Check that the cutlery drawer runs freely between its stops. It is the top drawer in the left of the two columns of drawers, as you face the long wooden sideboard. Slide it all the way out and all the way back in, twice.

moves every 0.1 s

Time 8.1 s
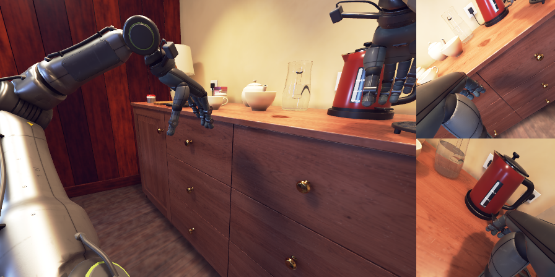C515 R600506359500600500575500566114t518487647i525624648m505625649r485625645l467623622e577506275 L489526373500600500425500433114t518513647i525376648m505376649r485375645l467377622e395511343

R500499498 L500499499
R506495495501501500500
R515490490502502501500
R518489488502503501500
R512493491
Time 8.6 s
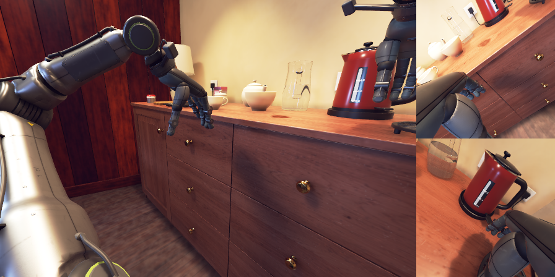C515 R605503356499600502576500564114t518487647i525624648m505625649r485625645l467623622e580505274 L489526373500600500425500433114t518513647i525376648m505376649r485375645l467377622e395511343

hold
hold
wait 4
R500499497
hold
R500499497
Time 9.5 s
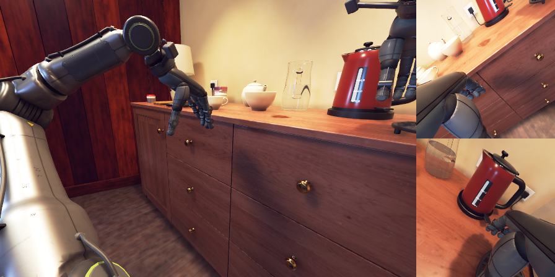C515 R606503356499600502577500564114t518487647i525624648m505625649r485625645l467623622e580505273 L489526373500600500425500433114t518513647i525376648m505376649r485375645l467377622e395511343

hold
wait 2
R499496498e500499501 L500496498e501498501
R499492498e500495501 L500492498e501494501
R499487497e500490501 L500487499e501490502
R500483498e499484500 L500483499e501486502
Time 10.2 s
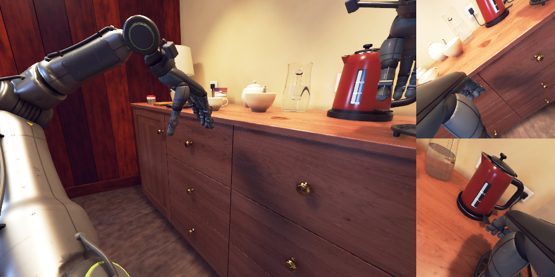C515 R605502356499600502577499564114t518487647i525624648m505625649r485625645l467623622e581505274 L489526373500600500425500433114t518513647i525376648m505376649r485375645l467377622e395510343

R500479498e499479500 L500478499e501481502
R500474498e497473499 L500473498e500474499
R500470498e494467498 L500469498e500467494
R500467498e492463496 L500467499e500464490
R500469498e493465497 L500468499e500467493
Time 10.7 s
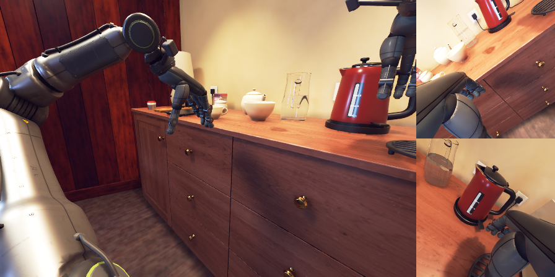C515 R605501356499600502577500564114t518487647i525624648m505625649r485625645l467623622e579503273 L489525373500600500425500433114t518513647i525376648m505376649r485375645l467377622e394508340

R500472498e497472499 L500472499e501473500
R499473499e497472499 L500472499e501474500
R499473499e498473500 L500473499e501475501
R499472498e497473500 L500472498e501474501
R500473497e499474500 L500472498e501475502
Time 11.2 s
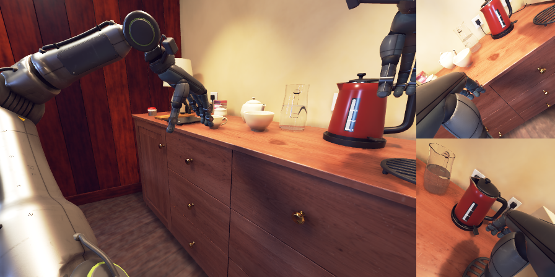C515 R605501356499600502577500564114t518487647i525624648m505625649r485625645l467623622e578501272 L489524373500600500425500433114t518513647i525376648m505376649r485375645l467377622e394507339

R500475498e500477501 L500474499e501478504
R500475498e499475500 L500474499e501477502
R500475498e499476501 L500475499e501478503
R500474498e498474500 L500473498e501475501
R500473497e498473500 L500472498e501475501
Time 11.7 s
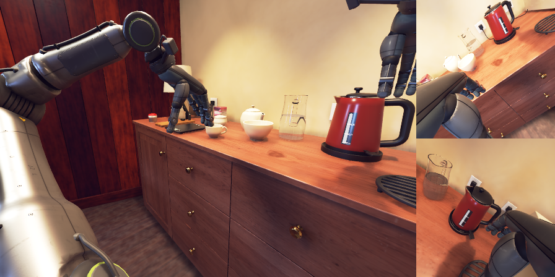C515 R605501356499600502577499564114t518487647i525624648m505625649r485625645l467623622e579502272 L489524373500600500425500433114t518513647i525376648m505376649r485375645l467377622e394507339

R500473498e497472499 L500472498e501474500
R499474497e499476501 L500474499e501478504
R499474498e500476501 L500474499e501478504
R500474498e498474500 L500473499e501475502
R500474498e498473500 L500473498e501475501
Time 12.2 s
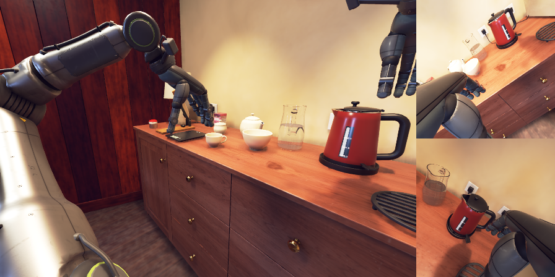C515 R605501356499600502577500564114t518487647i525624648m505625649r485625645l467623622e579502272 L489524373500600500425500433114t518513647i525376648m505376649r485375645l467377622e394507339

R499473497e498473500 L500472498e501475501
R499473497e499474500 L500473498e501476503
R500473498e498473500 L500473499e501475502
R500474498e499474500 L500473498e501477503
R500473497e498473500 L500472498e501475502
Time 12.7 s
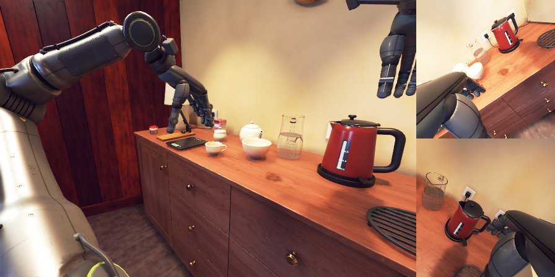C515 R605501356499600502577500564114t518487647i525624648m505625649r485625645l467623622e579502272 L489524373500600500425500433114t518513647i525376648m505376649r485375645l467377622e394507339

R499474497e500476501 L500473498e501478505
R499477497e504482504 L500477499e501484511
R500482498e505488505 L500481499e502491515
R500487498e503490503 L500487499e502494511
R500492498500500500500e499492501 L500491498e501495505
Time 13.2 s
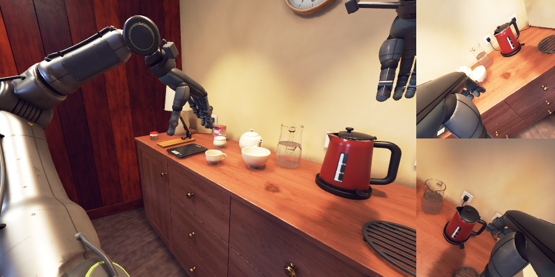C515 R605503356499600502577499564114t518487647i525624648m505625649r485625645l467623622e581506274 L489526373500600500425500433114t518513647i525376648m505376649r485375645l467377622e395511343

Re497495499 L499495498e501498501
Le500499500
hold
hold
hold
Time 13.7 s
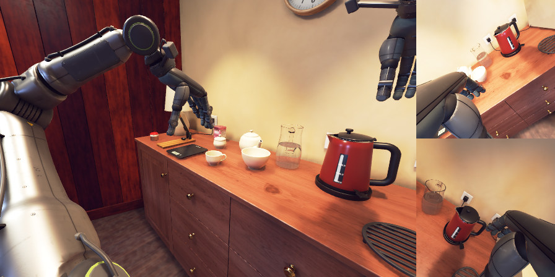C515 R605502356499600502577499564114t518487647i525624648m505625649r485625645l467623622e581505273 L489526373500600500425500433114t518513647i525376648m505376649r485375645l467377622e395511343

L499507501500500503500
L497517504500500506500t500499500r500501500l500501500
L496531509499499510500i500501500m500501500
R500500498 L494541513498499514500m500502500r500501500
L492551516497499516500i500501500r500501500
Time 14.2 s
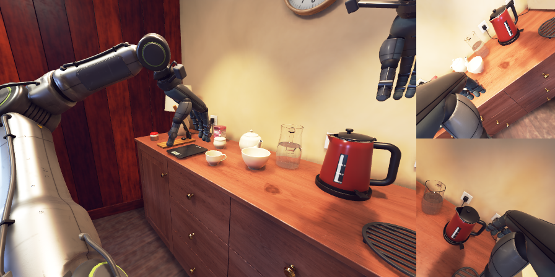C515 R605502356499600502577499564114t518487647i525624648m505625649r485625645l467623622e581505273 L487538377486599497427488433114t518511647i525377649m505377649r485376645l467378622e396513346

L490555517497499517500t500499501i500501501m500502500r500502500l500501501
L490557518497500516500
L489556518496499514500t500498501i500502501m500502500r500502500
L490554517496499511500l500501501
L490553516496499510500i500501500
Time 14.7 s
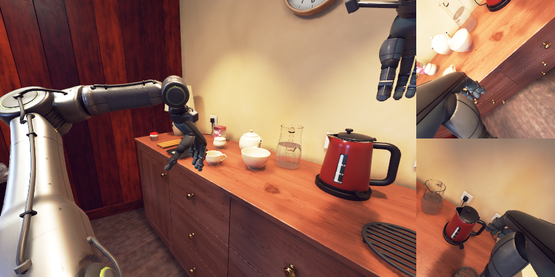C515 R605502355499600502577499564114t518487647i525624648m505625649r485625645l467623622e581505273 L481564385465593490433467434113t518510648i525379649m505379649r485379645l467379623e400514351

L490552516496499508500i500501500r500501500
L489551515497499506500t500496501i500501500m500502500l500501500
L490552516497499504500t500498500i500497499r500502500l500501500
L489554517497499502500t500498500i500494498m500501500
L488553517498499502500t500495501i500497499m500501500r500502500l499498499
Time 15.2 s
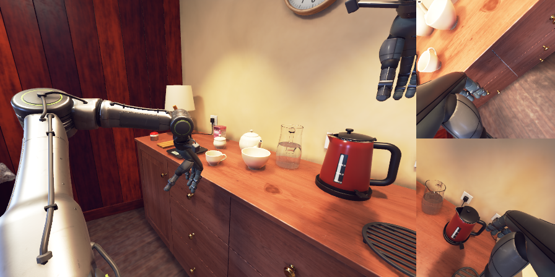C515 R605502355499600502577499564114t518487647i525624648m505625649r485625645l467623622e581505273 L476589393457588482437456435106t518507648i525384651m505381649r485381645l468385626e404515354

L488553516498499500500t500499500i500496498m500501500
L487553516499498498500i500495499r500502500l499498499
L486553516500498496500t500503499i500493498m500501500r500501500l499498499
L485553518501497494500t500500499i500497498m500502500r500501500
L484550518502497493500t500499500i500500499m500503500r500501500l499498499
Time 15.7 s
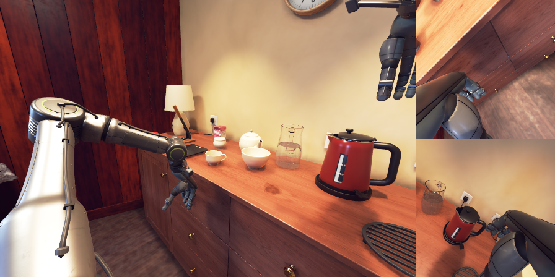C515 R605502355499600502577499564114t518487647i525624648m505625649r485625645l467623622e581505273 L470615401461589478438457435104t518505648i524384651m505383649r485382645l468385627e405520358

L484547517503497492500i501500499m500502500
L484545517504497491500t500498500i501497498m500502500r500502500l499499499e495516504
L483545518505497489500i501495498e488523501
L481544519506496488500t500498500i500494498m500502500r500502500e481532499
L483537517506496487500t500495501m500502500l499497499e485523498
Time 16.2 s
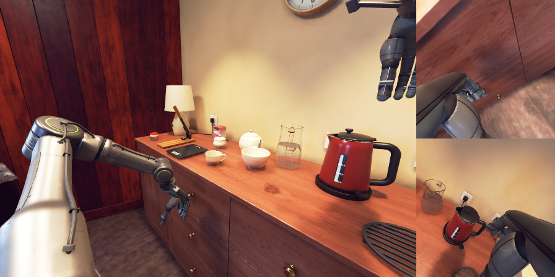C515 R606502355499600502577499564114t518487647i525624648m505625649r485625645l467623622e581505273 L463637409476595481436470429098t518503648i525387652m505386649r485385645l468388628e399532359

L485527514506497489500t500499500i500491498m500501500e491512498
L488518511506498490500i500494498e496504498
L489514509506498491500i500497498e494507498
L487515510506497490500i500499499m500501500r500501500e488514495
L484517513508496486500i500497498e479525491
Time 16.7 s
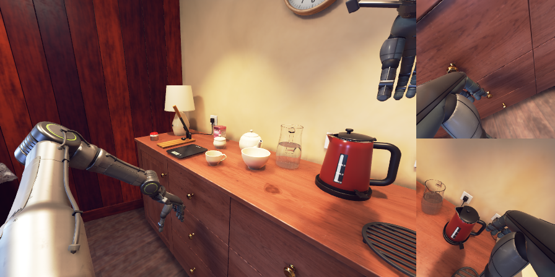C515 R606502355499600502577499564114t518487647i525624648m505625649r485625645l467623622e581505273 L459647416493599489435487425097t518502648i525387652m505387649r485386645l467385627e396536358

L482518515510496483500t500498500i500498498m500502500r500502500l500501501
L481515515511496481500i500499498
L483511513512496481500t500492501i500496499m500502500
L484507512512496481500t499500500i500495499m500501500r500501500l500501500
L487504509512496482500t500499500i500501499m500502500r500502500l500502501
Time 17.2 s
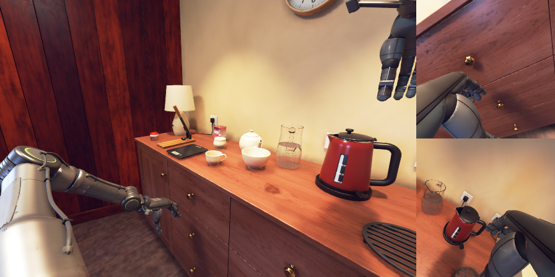C515 R606502355499600502577499564114t518487647i525624648m505625649r485625645l467623622e581505273 L453653424522597507441519421094t518498649i525383650m505389649r485388645l467387627e384551352

L488501508512496482500i500506499
L490499506512497481500t500501500i500506500m500501500r500503500
L492497504511497480500t500492500i500501501m500503500
L494495502511497480500t500500499i500501500m500502500l500501500
L497493501512498481500t500499499i500502499r500501500l500501501
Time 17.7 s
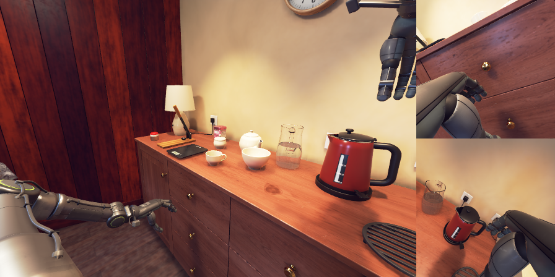C515 R606502355499600502577499564114t518487647i525624648m505625649r485625645l467623622e581505273 L450653428548584525455548425087t518495648i524389650m505392649r486391644l467389628e374568342

L498493500512498481500t500501500i501501499m500501500r500502500l500502501
L500492499512498481500i501503500
L502491499512498480500t500495500i500501500r500502500l500502501
L504491498512498480500t499500500
L506490498512498481500t500499500i500503500m500502500r500502500l500501500
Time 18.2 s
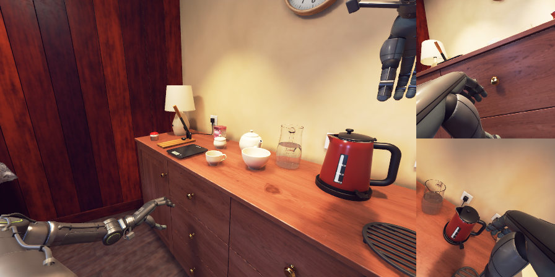C515 R606502355499600502577499564114t518487647i525624648m505625649r485625645l467623622e581505273 L451648429569560541475573436084t518494648i525391649m505393649r486393644l467392629e371588333

L508490498512499481500t500498500i500502500m500501500l500501500
L509489498512499481500t501500500i500501500l500501500
L511489499512499480500t500499500i500503500m500502500r500501500
L513487499512498480500t500495500r500504500l500503501
L515486501512498480500t499500500i500501500m500501500r500501500
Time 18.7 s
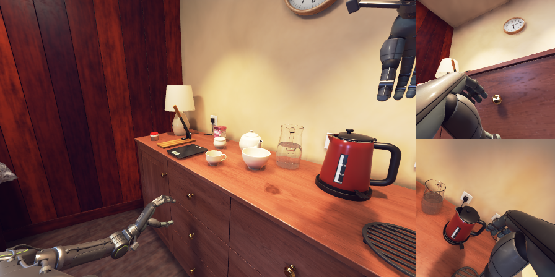C515 R606502355499600502577499564114t518487647i525624648m505625649r485625645l467623622e581505273 L456642430582528551501587451077t518490648i525396649m505396649r486397644l467395630e376609328

L515485502511498481500t500498500i500502500m500503500r500503500
L514485503510498483500t500496500i500503500m500501500l500501500
L512486504509498486500t501484499i500508500m500504500
L510488504507499490500t500499500i500501500m500502500
L507491503505499493500t500505500i501500500
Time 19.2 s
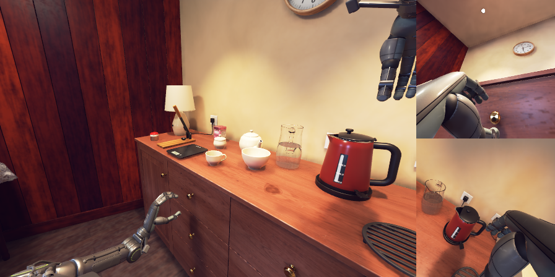C515 R606502355499600502577499564114t518487647i525624648m505625649r485625645l467623622e581505273 L462635432584501555522591464066t518483648i525400649m505399649r486399644l467396630e387624329

L504494501503499496500i500498500
hold
Lt500501500
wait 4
L500497498
L500496498
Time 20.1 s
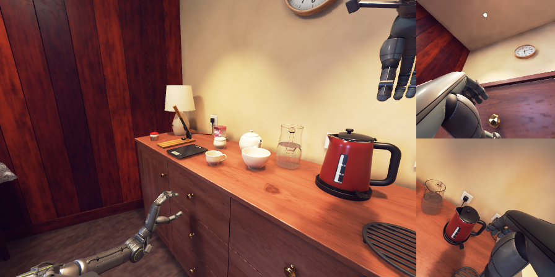C515 R606502355499600502577499564114t518487647i525624648m505625649r485625645l467623622e581505273 L463634432583498556525591466072t518489648i525399649m505399649r486399644l467396630e388626330

hold
hold
hold
L504498504t500497500i500502500m500502500r499503500l500502500
L510498511m500501500l500503500
L519497520t500490500i500505500m500503500
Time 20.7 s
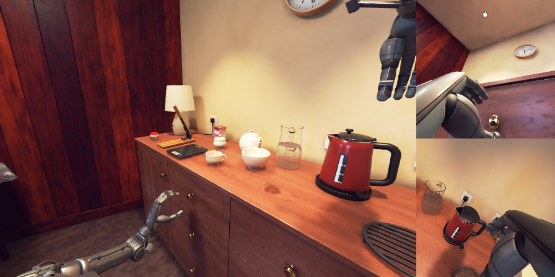C515 R606502355499600502577499564114t518487647i525624648m505625649r485625645l467623622e581505273 L464634434583498556525591466069t518487648i525401649m505400649r485401644l468398630e390626331

L524497526t500498500i500502500r500502500
L525497526m500501500r500503500l500503500
L522497522t500494500i500504500m500503500r500507500l500507500
L518498516t500499500i500501500m500501500r500501500l499500500
L514498512t500497500i500504500m500504500r500502500l500501500
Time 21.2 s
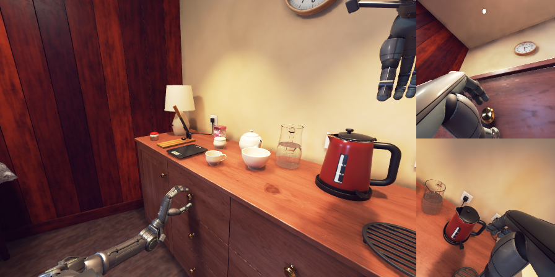C515 R605502355499600502577499564114t518487647i525624648m505625649r485625645l467623622e581505273 L474633445583498555525591466058t518480648i525405649m505404649r485406645l467404630e401631339

L509499508t500496500i500506500m500507500r500504500l500504500
L506498505t500492500i500510500m500510500r500509500l500509500
Lt500496500i500505500m500511500r500505500l500510500
Lt500496500i500505500m500505500r500505500l500504500
Lt500497500i500504500m500504500r500504500l500503500
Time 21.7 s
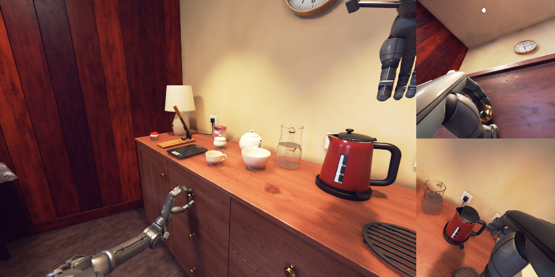C515 R605502355499600502577499564114t518487647i525624648m505625649r485625645l467623622e581505273 L477633447583498556525591466043t518475648i525414649m505415649r485413645l468413630e404632341

Lt500496500i500505500m499504500r500505500l500503500
Lt500496500i500505500r500505500l500504500
Lt500495500i500505500m500504500r500505500l500505500
Lt500495500i500505500m500504501r500505500l500505500
Lt500495500i500505500m500504501r500505500l500505500
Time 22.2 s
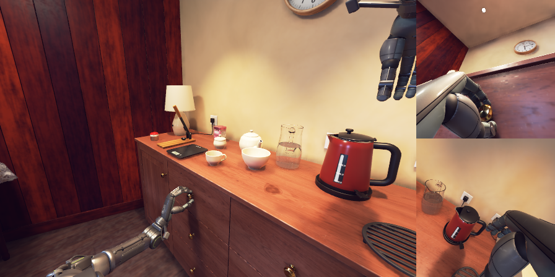C515 R606502355499600502577499564114t518487647i525624648m505625649r485625645l467623622e581505273 L477633447583498556525591466029t518468648i525422649m505421649r485421645l468419630e404632341

Lt500495500i500506500m500504501r500505500l500505500
Lt499500500i500501500m500505500r500505500l500505500
Lm500505500r500505500l500505500
Lm500505500r500505500l500506500
Lm500505500r500505500l500506500
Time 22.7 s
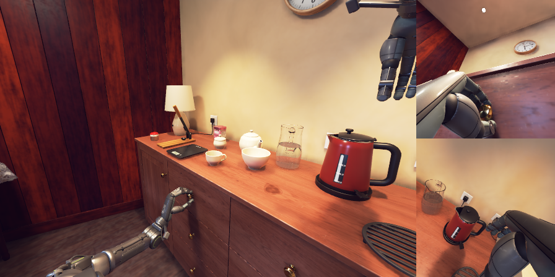C515 R606502355499600502577499564114t518487647i525624648m505625649r485625645l467623622e581505273 L477633447583498556525591466024t518467648i525423650m505427649r485429645l468427630e404632341

Lm500501500r500505500l500506500
Lt501486497i500508498m500502499r500501500l500500499
Lt503473492i499515496m500505498r500499500l500498500
Lt504466487i499519493m500508496
Lt503469488
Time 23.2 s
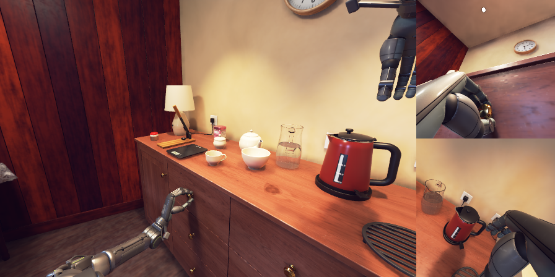C515 R606502355499600502577499564114t518487647i525624648m505625649r485625645l467623622e581505273 L477634447583498556525591466017t518462647i525425649m504430648r485432645l468429630e404632341

L500497499t503469488i499520493m501508497r500501500l500502500
R499499497 Lm501507498
hold
hold
L495497494
L489497489
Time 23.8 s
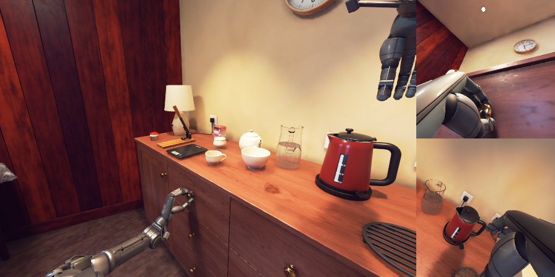C516 R605502355499600502577499564114t518487647i525624648m505625649r485625645l467623622e581505273 L477634447583499556524591465017t517462647i525425649m505431648r485433645l468431630e404632340

L478497480
L468498471
R497498495 L456498461
L450498455
L447498453
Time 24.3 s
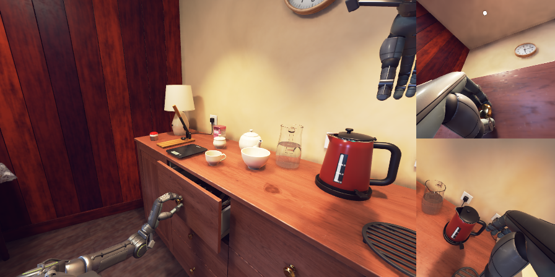C516 R605502355499600502577499564114t518487647i525624648m505625649r485625645l467623622e581505273 L462634434583499556525591465017t517462648i525425649m505430648r485433645l468431630e390626332

R499500497 L448498454t504468487i499519493
R500500497 L450498455
L450498455
L449498455
L449498454
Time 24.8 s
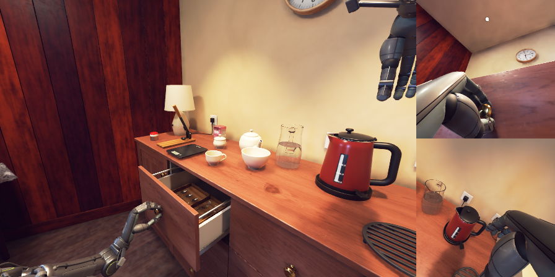C516 R605502355499600502577499564114t518487647i525624648m505625649r485625645l467623622e581505273 L442634416583499556524591465017t517462648i525425649m505431648r485433645l468431630e374614319

L448499454
L448499454
L448499454
L448499454
L448499454
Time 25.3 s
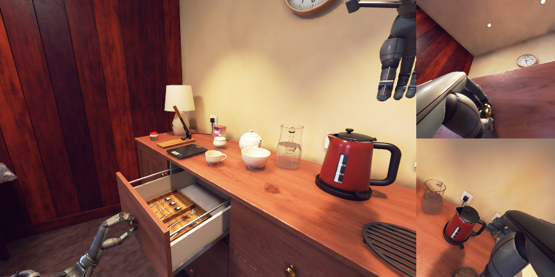C515 R605502355499600502577499564114t518487647i525624648m505625649r485625645l467623622e581505273 L421634397583499556524591466017t517462647i525425649m505430648r485433645l468431630e364603307

L449499454
L451499456
L455499460
L462499466
L468499471
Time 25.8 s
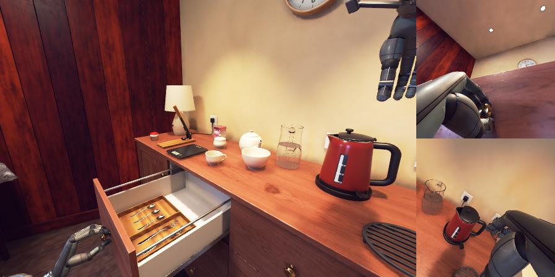C515 R606502355499600502577499564114t518487647i525624648m505625649r485625645l467623622e581505273 L403634381583499556524591466016t517462647i525425649m505430648r485433645l468431630e358596297

L475499477
L480499482
L487499487
hold
L494499494
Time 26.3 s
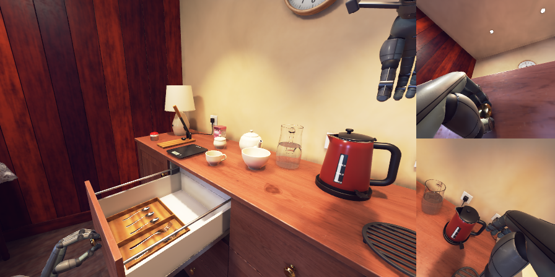C515 R606503356499600502577499564114t518487647i525624648m505625649r485625645l467623622e581505273 L398634377583499556525591466017t517462647i525425649m505430648r485433645l468431630e357594293

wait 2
L494499494
L492499492
L490499491
L489499490
L489499490
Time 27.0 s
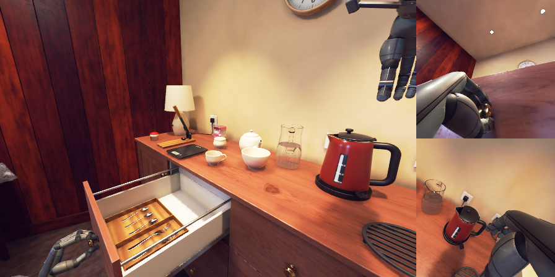C515 R606503355499600502577499564114t518487647i525624648m505625649r485625645l467623622e581505273 L397634376583499556525591466017t517462647i525425649m505430648r485433645l468431630e357594292

L489499490
L489499490
L489499490
L489499490
L489499490
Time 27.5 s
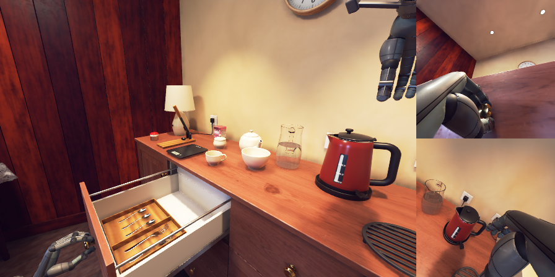C515 R606503356499600502577499564114t518487647i525624648m505625649r485625645l467623622e581505273 L394634374583499555524591466017t517462647i525425649m505430648r485433645l468431630e357594291

L489499490
L489499490
L489499490
L500499499
hold
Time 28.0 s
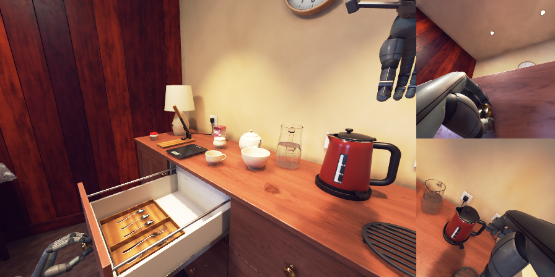C515 R606503356499600502577499564114t518487647i525624648m505625649r485625645l467623622e581505273 L393634373583498556525591466016t517462647i525425649m505431648r485433645l468431630e356593291

hold
hold
R501500498 L498499497
L499499498
R500499497 L500499499
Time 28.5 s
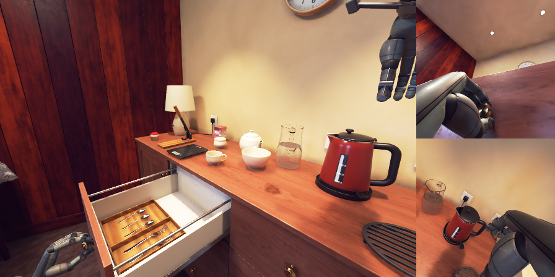C515 R606502356499600502577499564114t518487647i525624648m505625649r485625645l467623622e581505273 L394634373583498556525591466016t517461647i525425649m505431648r485433645l468431630e357594291

L504499503
L510499508
L521499518
L534499529500501500500
L546499540
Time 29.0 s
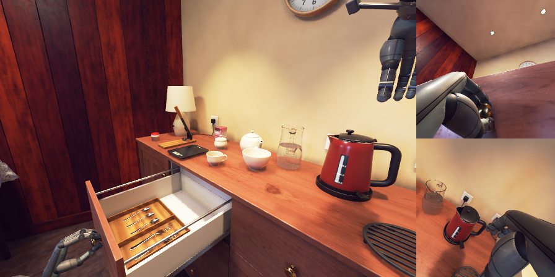C515 R606502356500600502577499564114t518487647i525624648m505625649r485625645l467623622e582505274 L401634380583497556526591467015t518462647i525426649m505431647r485434644l468431630e358595294

L553499545
L555499547
L555498547
L553498546
L553498545
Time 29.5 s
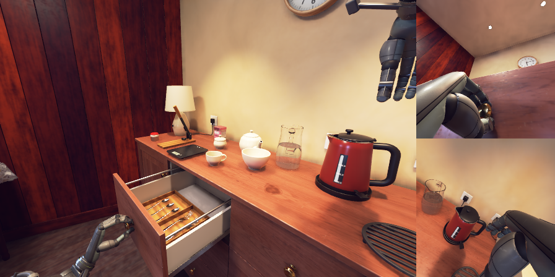C515 R606502356499600502577499564114t518487647i525624648m505625649r485625645l467623622e581505274 L423634399583497556526591467015t518462647i525426649m505431647r485434644l468431630e364603306

L553498546
L554498546
L554498547
L554498547
L554498547
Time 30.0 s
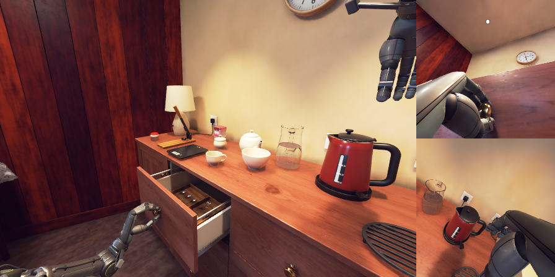C515 R606502356499600502577499564114t518487647i525624648m505625649r485625645l467623622e581505274 L445634419583497556525591467015t518462647i525426649m505431647r485434644l468431630e375615319

L554498546
L553498546
L553497546
L550497543
L546497540
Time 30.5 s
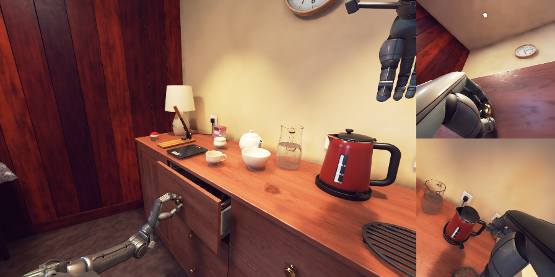C515 R606502356499600502577499564114t518487647i525624648m505625649r485625645l467623622e581505274 L466634438583497556525591467015t518462647i525426649m505432647r485434644l468431630e392627333

L539497533
L532497528
L525497521
L519497515
L513497510
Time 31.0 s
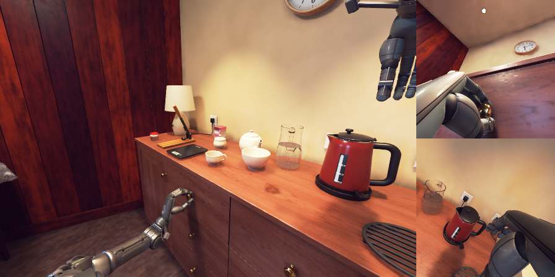C515 R605502356499600502577499564114t518487647i525624648m505625649r485625645l467623622e581505273 L477634447583498556525591467015t518462647i525426649m505432647r485434644l468431630e405632341

L509497507
hold
hold
hold
L501498500
L494498494
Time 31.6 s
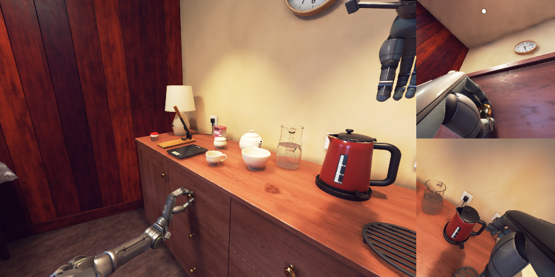C515 R605502356499600502577499564114t518487647i525624648m505625649r485625645l467623622e581505274 L478634448583497556526591467015t518462647i525426648m505432647r485434644l468431630e406633342

L484497485
L471497474
L456497460
L445497450
R496497495 L440497447
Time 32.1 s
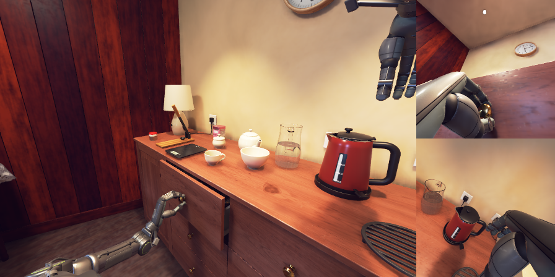C516 R605502355499600502576500564114t518487647i525624648m505625649r485625645l467623622e580505273 L465634437583499556525591466016t517462647i525426649m505431648r485433645l468431630e391627332

R499499496 L442498449
L445498452
L447498453
L448498453
R500499496 L446498452
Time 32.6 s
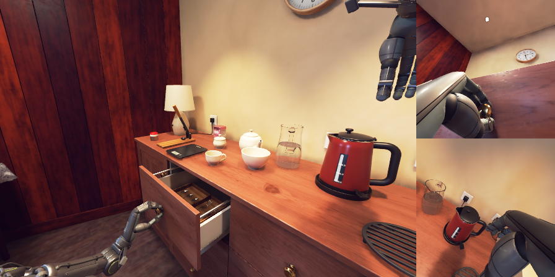C516 R605503356499600502577500564114t518487647i525624648m505625649r485625645l467623622e581505273 L443634417583499556525591466016t517462647i525426649m505431647r485433645l468431630e373614319

L445498451
L444498450
L444498451
L445498451
L445498451
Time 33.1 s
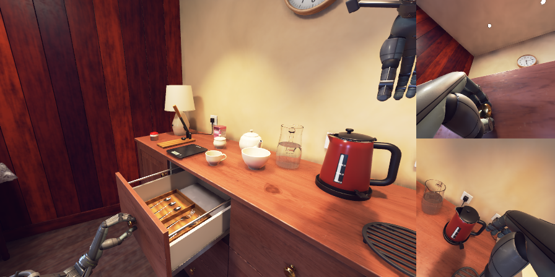C515 R606502355499600502577499564114t518487647i525624648m505625649r485625645l467623622e581505273 L420634397583499556525591466016t517462647i525426649m505431647r485433645l468431630e363602306

L445498451
L448498453
L452498457
L459498463
L466498469
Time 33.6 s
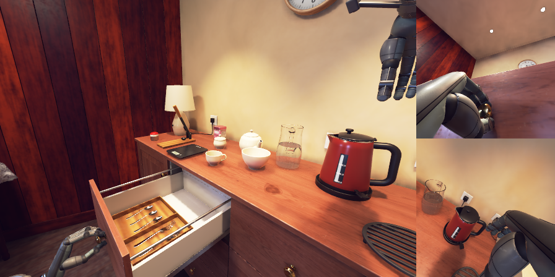C515 R606502355499600502577499564114t518487647i525624648m505625649r485625645l467623622e581505273 L400634379583498556525591466016t517462647i525426649m505431647r485433645l468431630e357594294

L474499476
L480499482
L486498487
L489498490
hold
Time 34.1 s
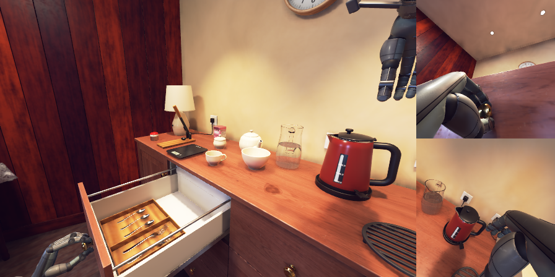C515 R606503355499600502577499564114t518487647i525624648m505625649r485625645l467623622e581505273 L393634373583498556525591466016t517462647i525426649m505431647r485433645l468431630e356593290

hold
hold
L498499497
L504498503
L515498513
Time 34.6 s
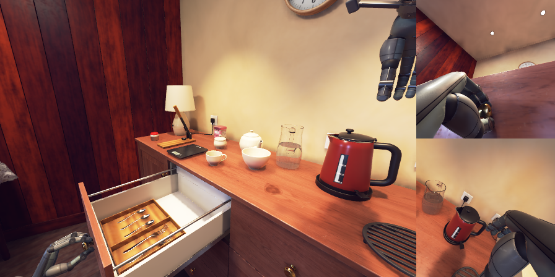C515 R606502355499600502577499564114t518487647i525624648m505625649r485625645l467623622e581506274 L394634374583498556525591466015t517462647i525426649m505432647r485434644l468431630e357594291

L528499524
L543499537
R504502500 L555499548
R504502500 L560499551
L559498550
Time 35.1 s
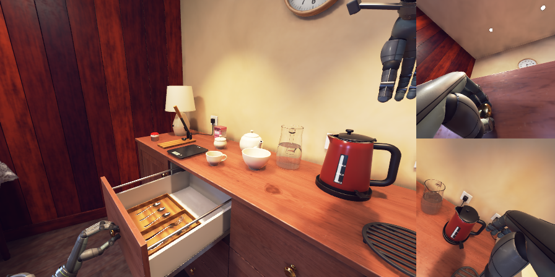C515 R606503356499600502577499564114t518487647i525624648m505625649r485625645l467623622e582506274 L413634390583497556525591467015t517462647i525426649m505432647r485434644l468431630e360599300

L556498548
L553498546
L552498545
L553498546
L554498547
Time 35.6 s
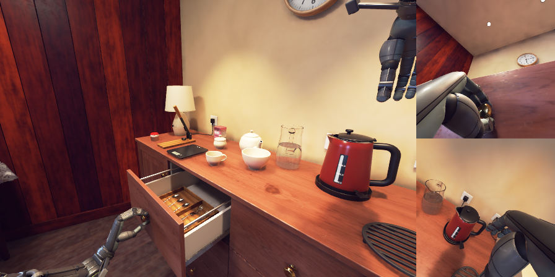C515 R606502356499600502577499564114t518487647i525624648m505625649r485625645l467623622e582506274 L435634410583497556526591467015t517462647i525427648m505432647r485434644l468431630e369609314

L555498548
L555498548
L555498547
L555498547
L554498547
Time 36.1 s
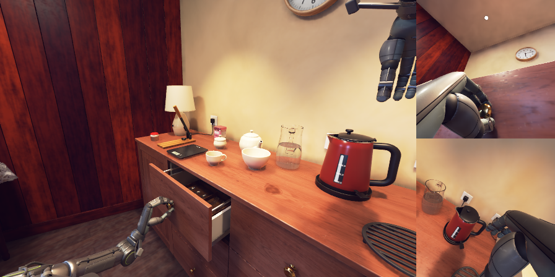C515 R606502356499600502577499564114t518487647i525624648m505625649r485625645l467623622e581506274 L458634431583497556525591467015t517462647i525427648m505432647r485434644l468431630e384622327

L551498544
L547498540
L540497534
L533497528
L525497521
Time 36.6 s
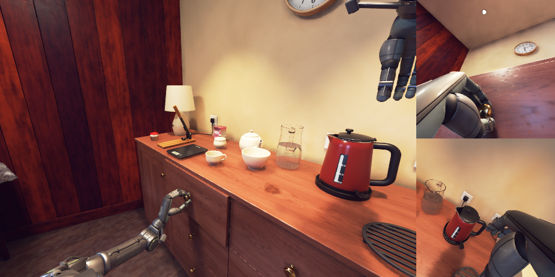C515 R605502355499600502577499564114t518487647i525624648m505625649r485625645l467623622e581506274 L475634446583497556525591467015t518462647i525427648m505432647r485434644l468431630e401631339

L519498515
L513498511
L510498508
hold
hold
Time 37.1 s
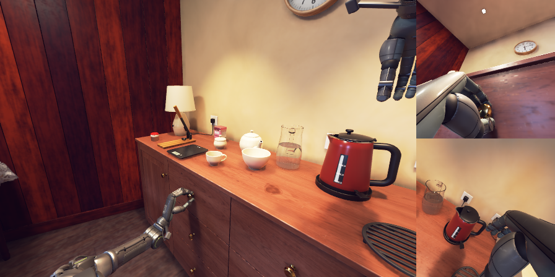C515 R606502356499600502577499564114t518487647i525624648m505625649r485625645l467623622e582506274 L478634449583497556526591467015t518462647i525427648m505432646r485434644l468431630e406633342

L507498505
hold
R500500499
R500500499 L506498505t503476492i499513496m500504499
L503498502t501492498i500504499m500501500r500499500
L500498500t500501500i500499500m500499500
L500498499l500499500
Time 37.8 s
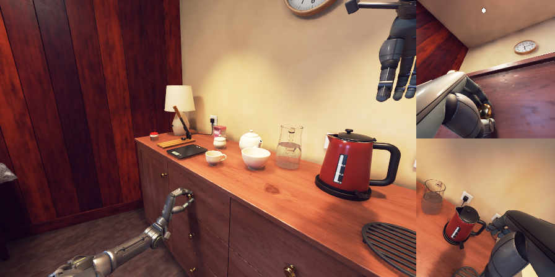C515 R605503356499600502577499564114t518487647i525624648m505625649r485625645l467623622e581505274 L477634448583498556525591466017t518464648i525426648m505432646r485434643l468431630e405632341

L500498498t500501500i500499500m500499500r500499500l500498500
R500499497 L500498498i500498501m500498501r500498500l500498500
R499499497 L498498497t500502500i500496501m500496501r500496500l500496500
L497498497t500507500i500491501m500489502r500490501l500492500
L496497496t500510500i499486500m500483501r500489501l500490500
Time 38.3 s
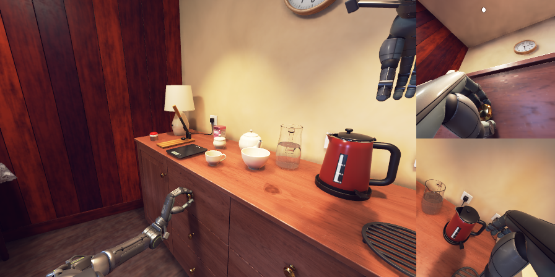C515 R605502355499600502577499564114t518487647i525624648m505625649r485625645l467623622e581506273 L476633447583498556525591466030t517469648i525419649m505423648r485426644l468423630e404632341

L493498493t500511500i499486500m500481501r500484501l499485500
L489498489t500510500i500489500r500484500l500484500
R501500497 L483499483t500510500i500491500m500491501r500484500l500486500
L475498476t501510500i500491500m500492500r500487500l500487500
R500499497 L467498469t501511500i500490500m500491500r500489500l500492500
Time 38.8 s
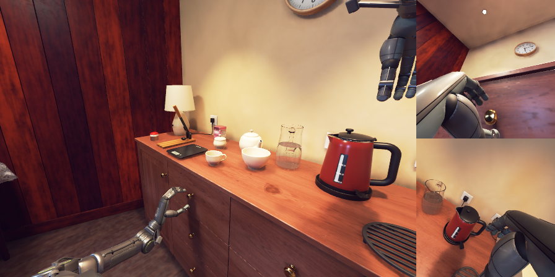C515 R605503355499600502577499564114t518487647i525624648m505625649r485625645l467623622e581506273 L469633440583498556525591466066t518485648i525400649m505403649r485403645l467400630e397629336

L463498466t500511500i500489500m500490500r500489500l500489499
L465498468t500508500m500492500r500492500
L471499473i500497500l500495499
L479498480i500501500
L486499486
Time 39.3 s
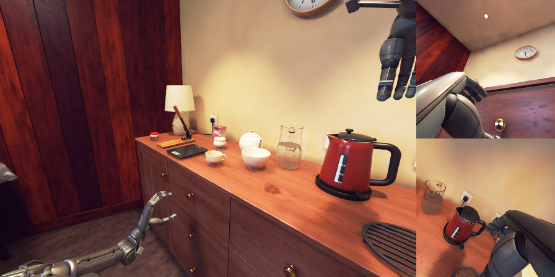C515 R605502355499600502577499564114t518487647i525624648m505625649r485625645l467623622e581505273 L455633428583498556525591466084t518495648i525393649m505394649r485393645l467391629e384622327

hold
hold
L499498499
R500500497
hold
hold
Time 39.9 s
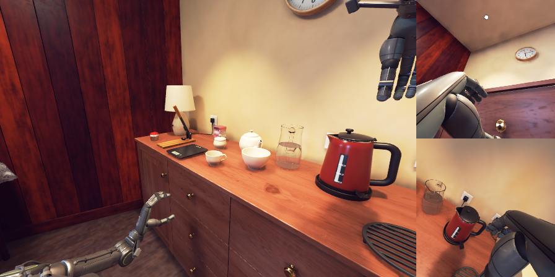C515 R605502355499600502577499564114t518487647i525624648m505625649r485625645l467623622e581506273 L454633427583498556525591466084t518495648i525393649m505394649r485393645l467391629e382621326

hold
hold
hold
hold
hold
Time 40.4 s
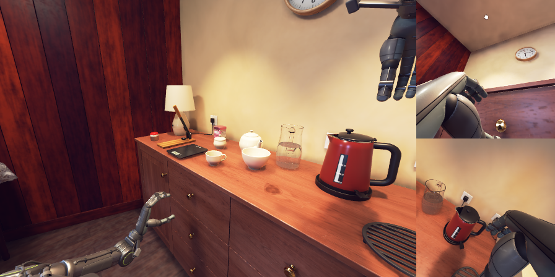C515 R606502355499600502577499564114t518487647i525624648m505625649r485625645l467623622e581506273 L454633427583498556525591466084t518495648i525393649m505394649r485393645l467391629e382621326

hold
hold
hold
hold
hold
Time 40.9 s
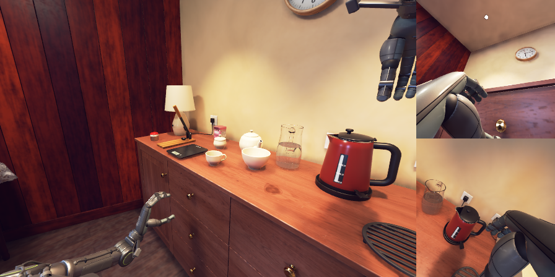C515 R606502355499600502577499564114t518487647i525624648m505625649r485625645l467623622e581506273 L454633427583498556525591466084t518495648i525393649m505394649r485393645l467391629e382621326

done
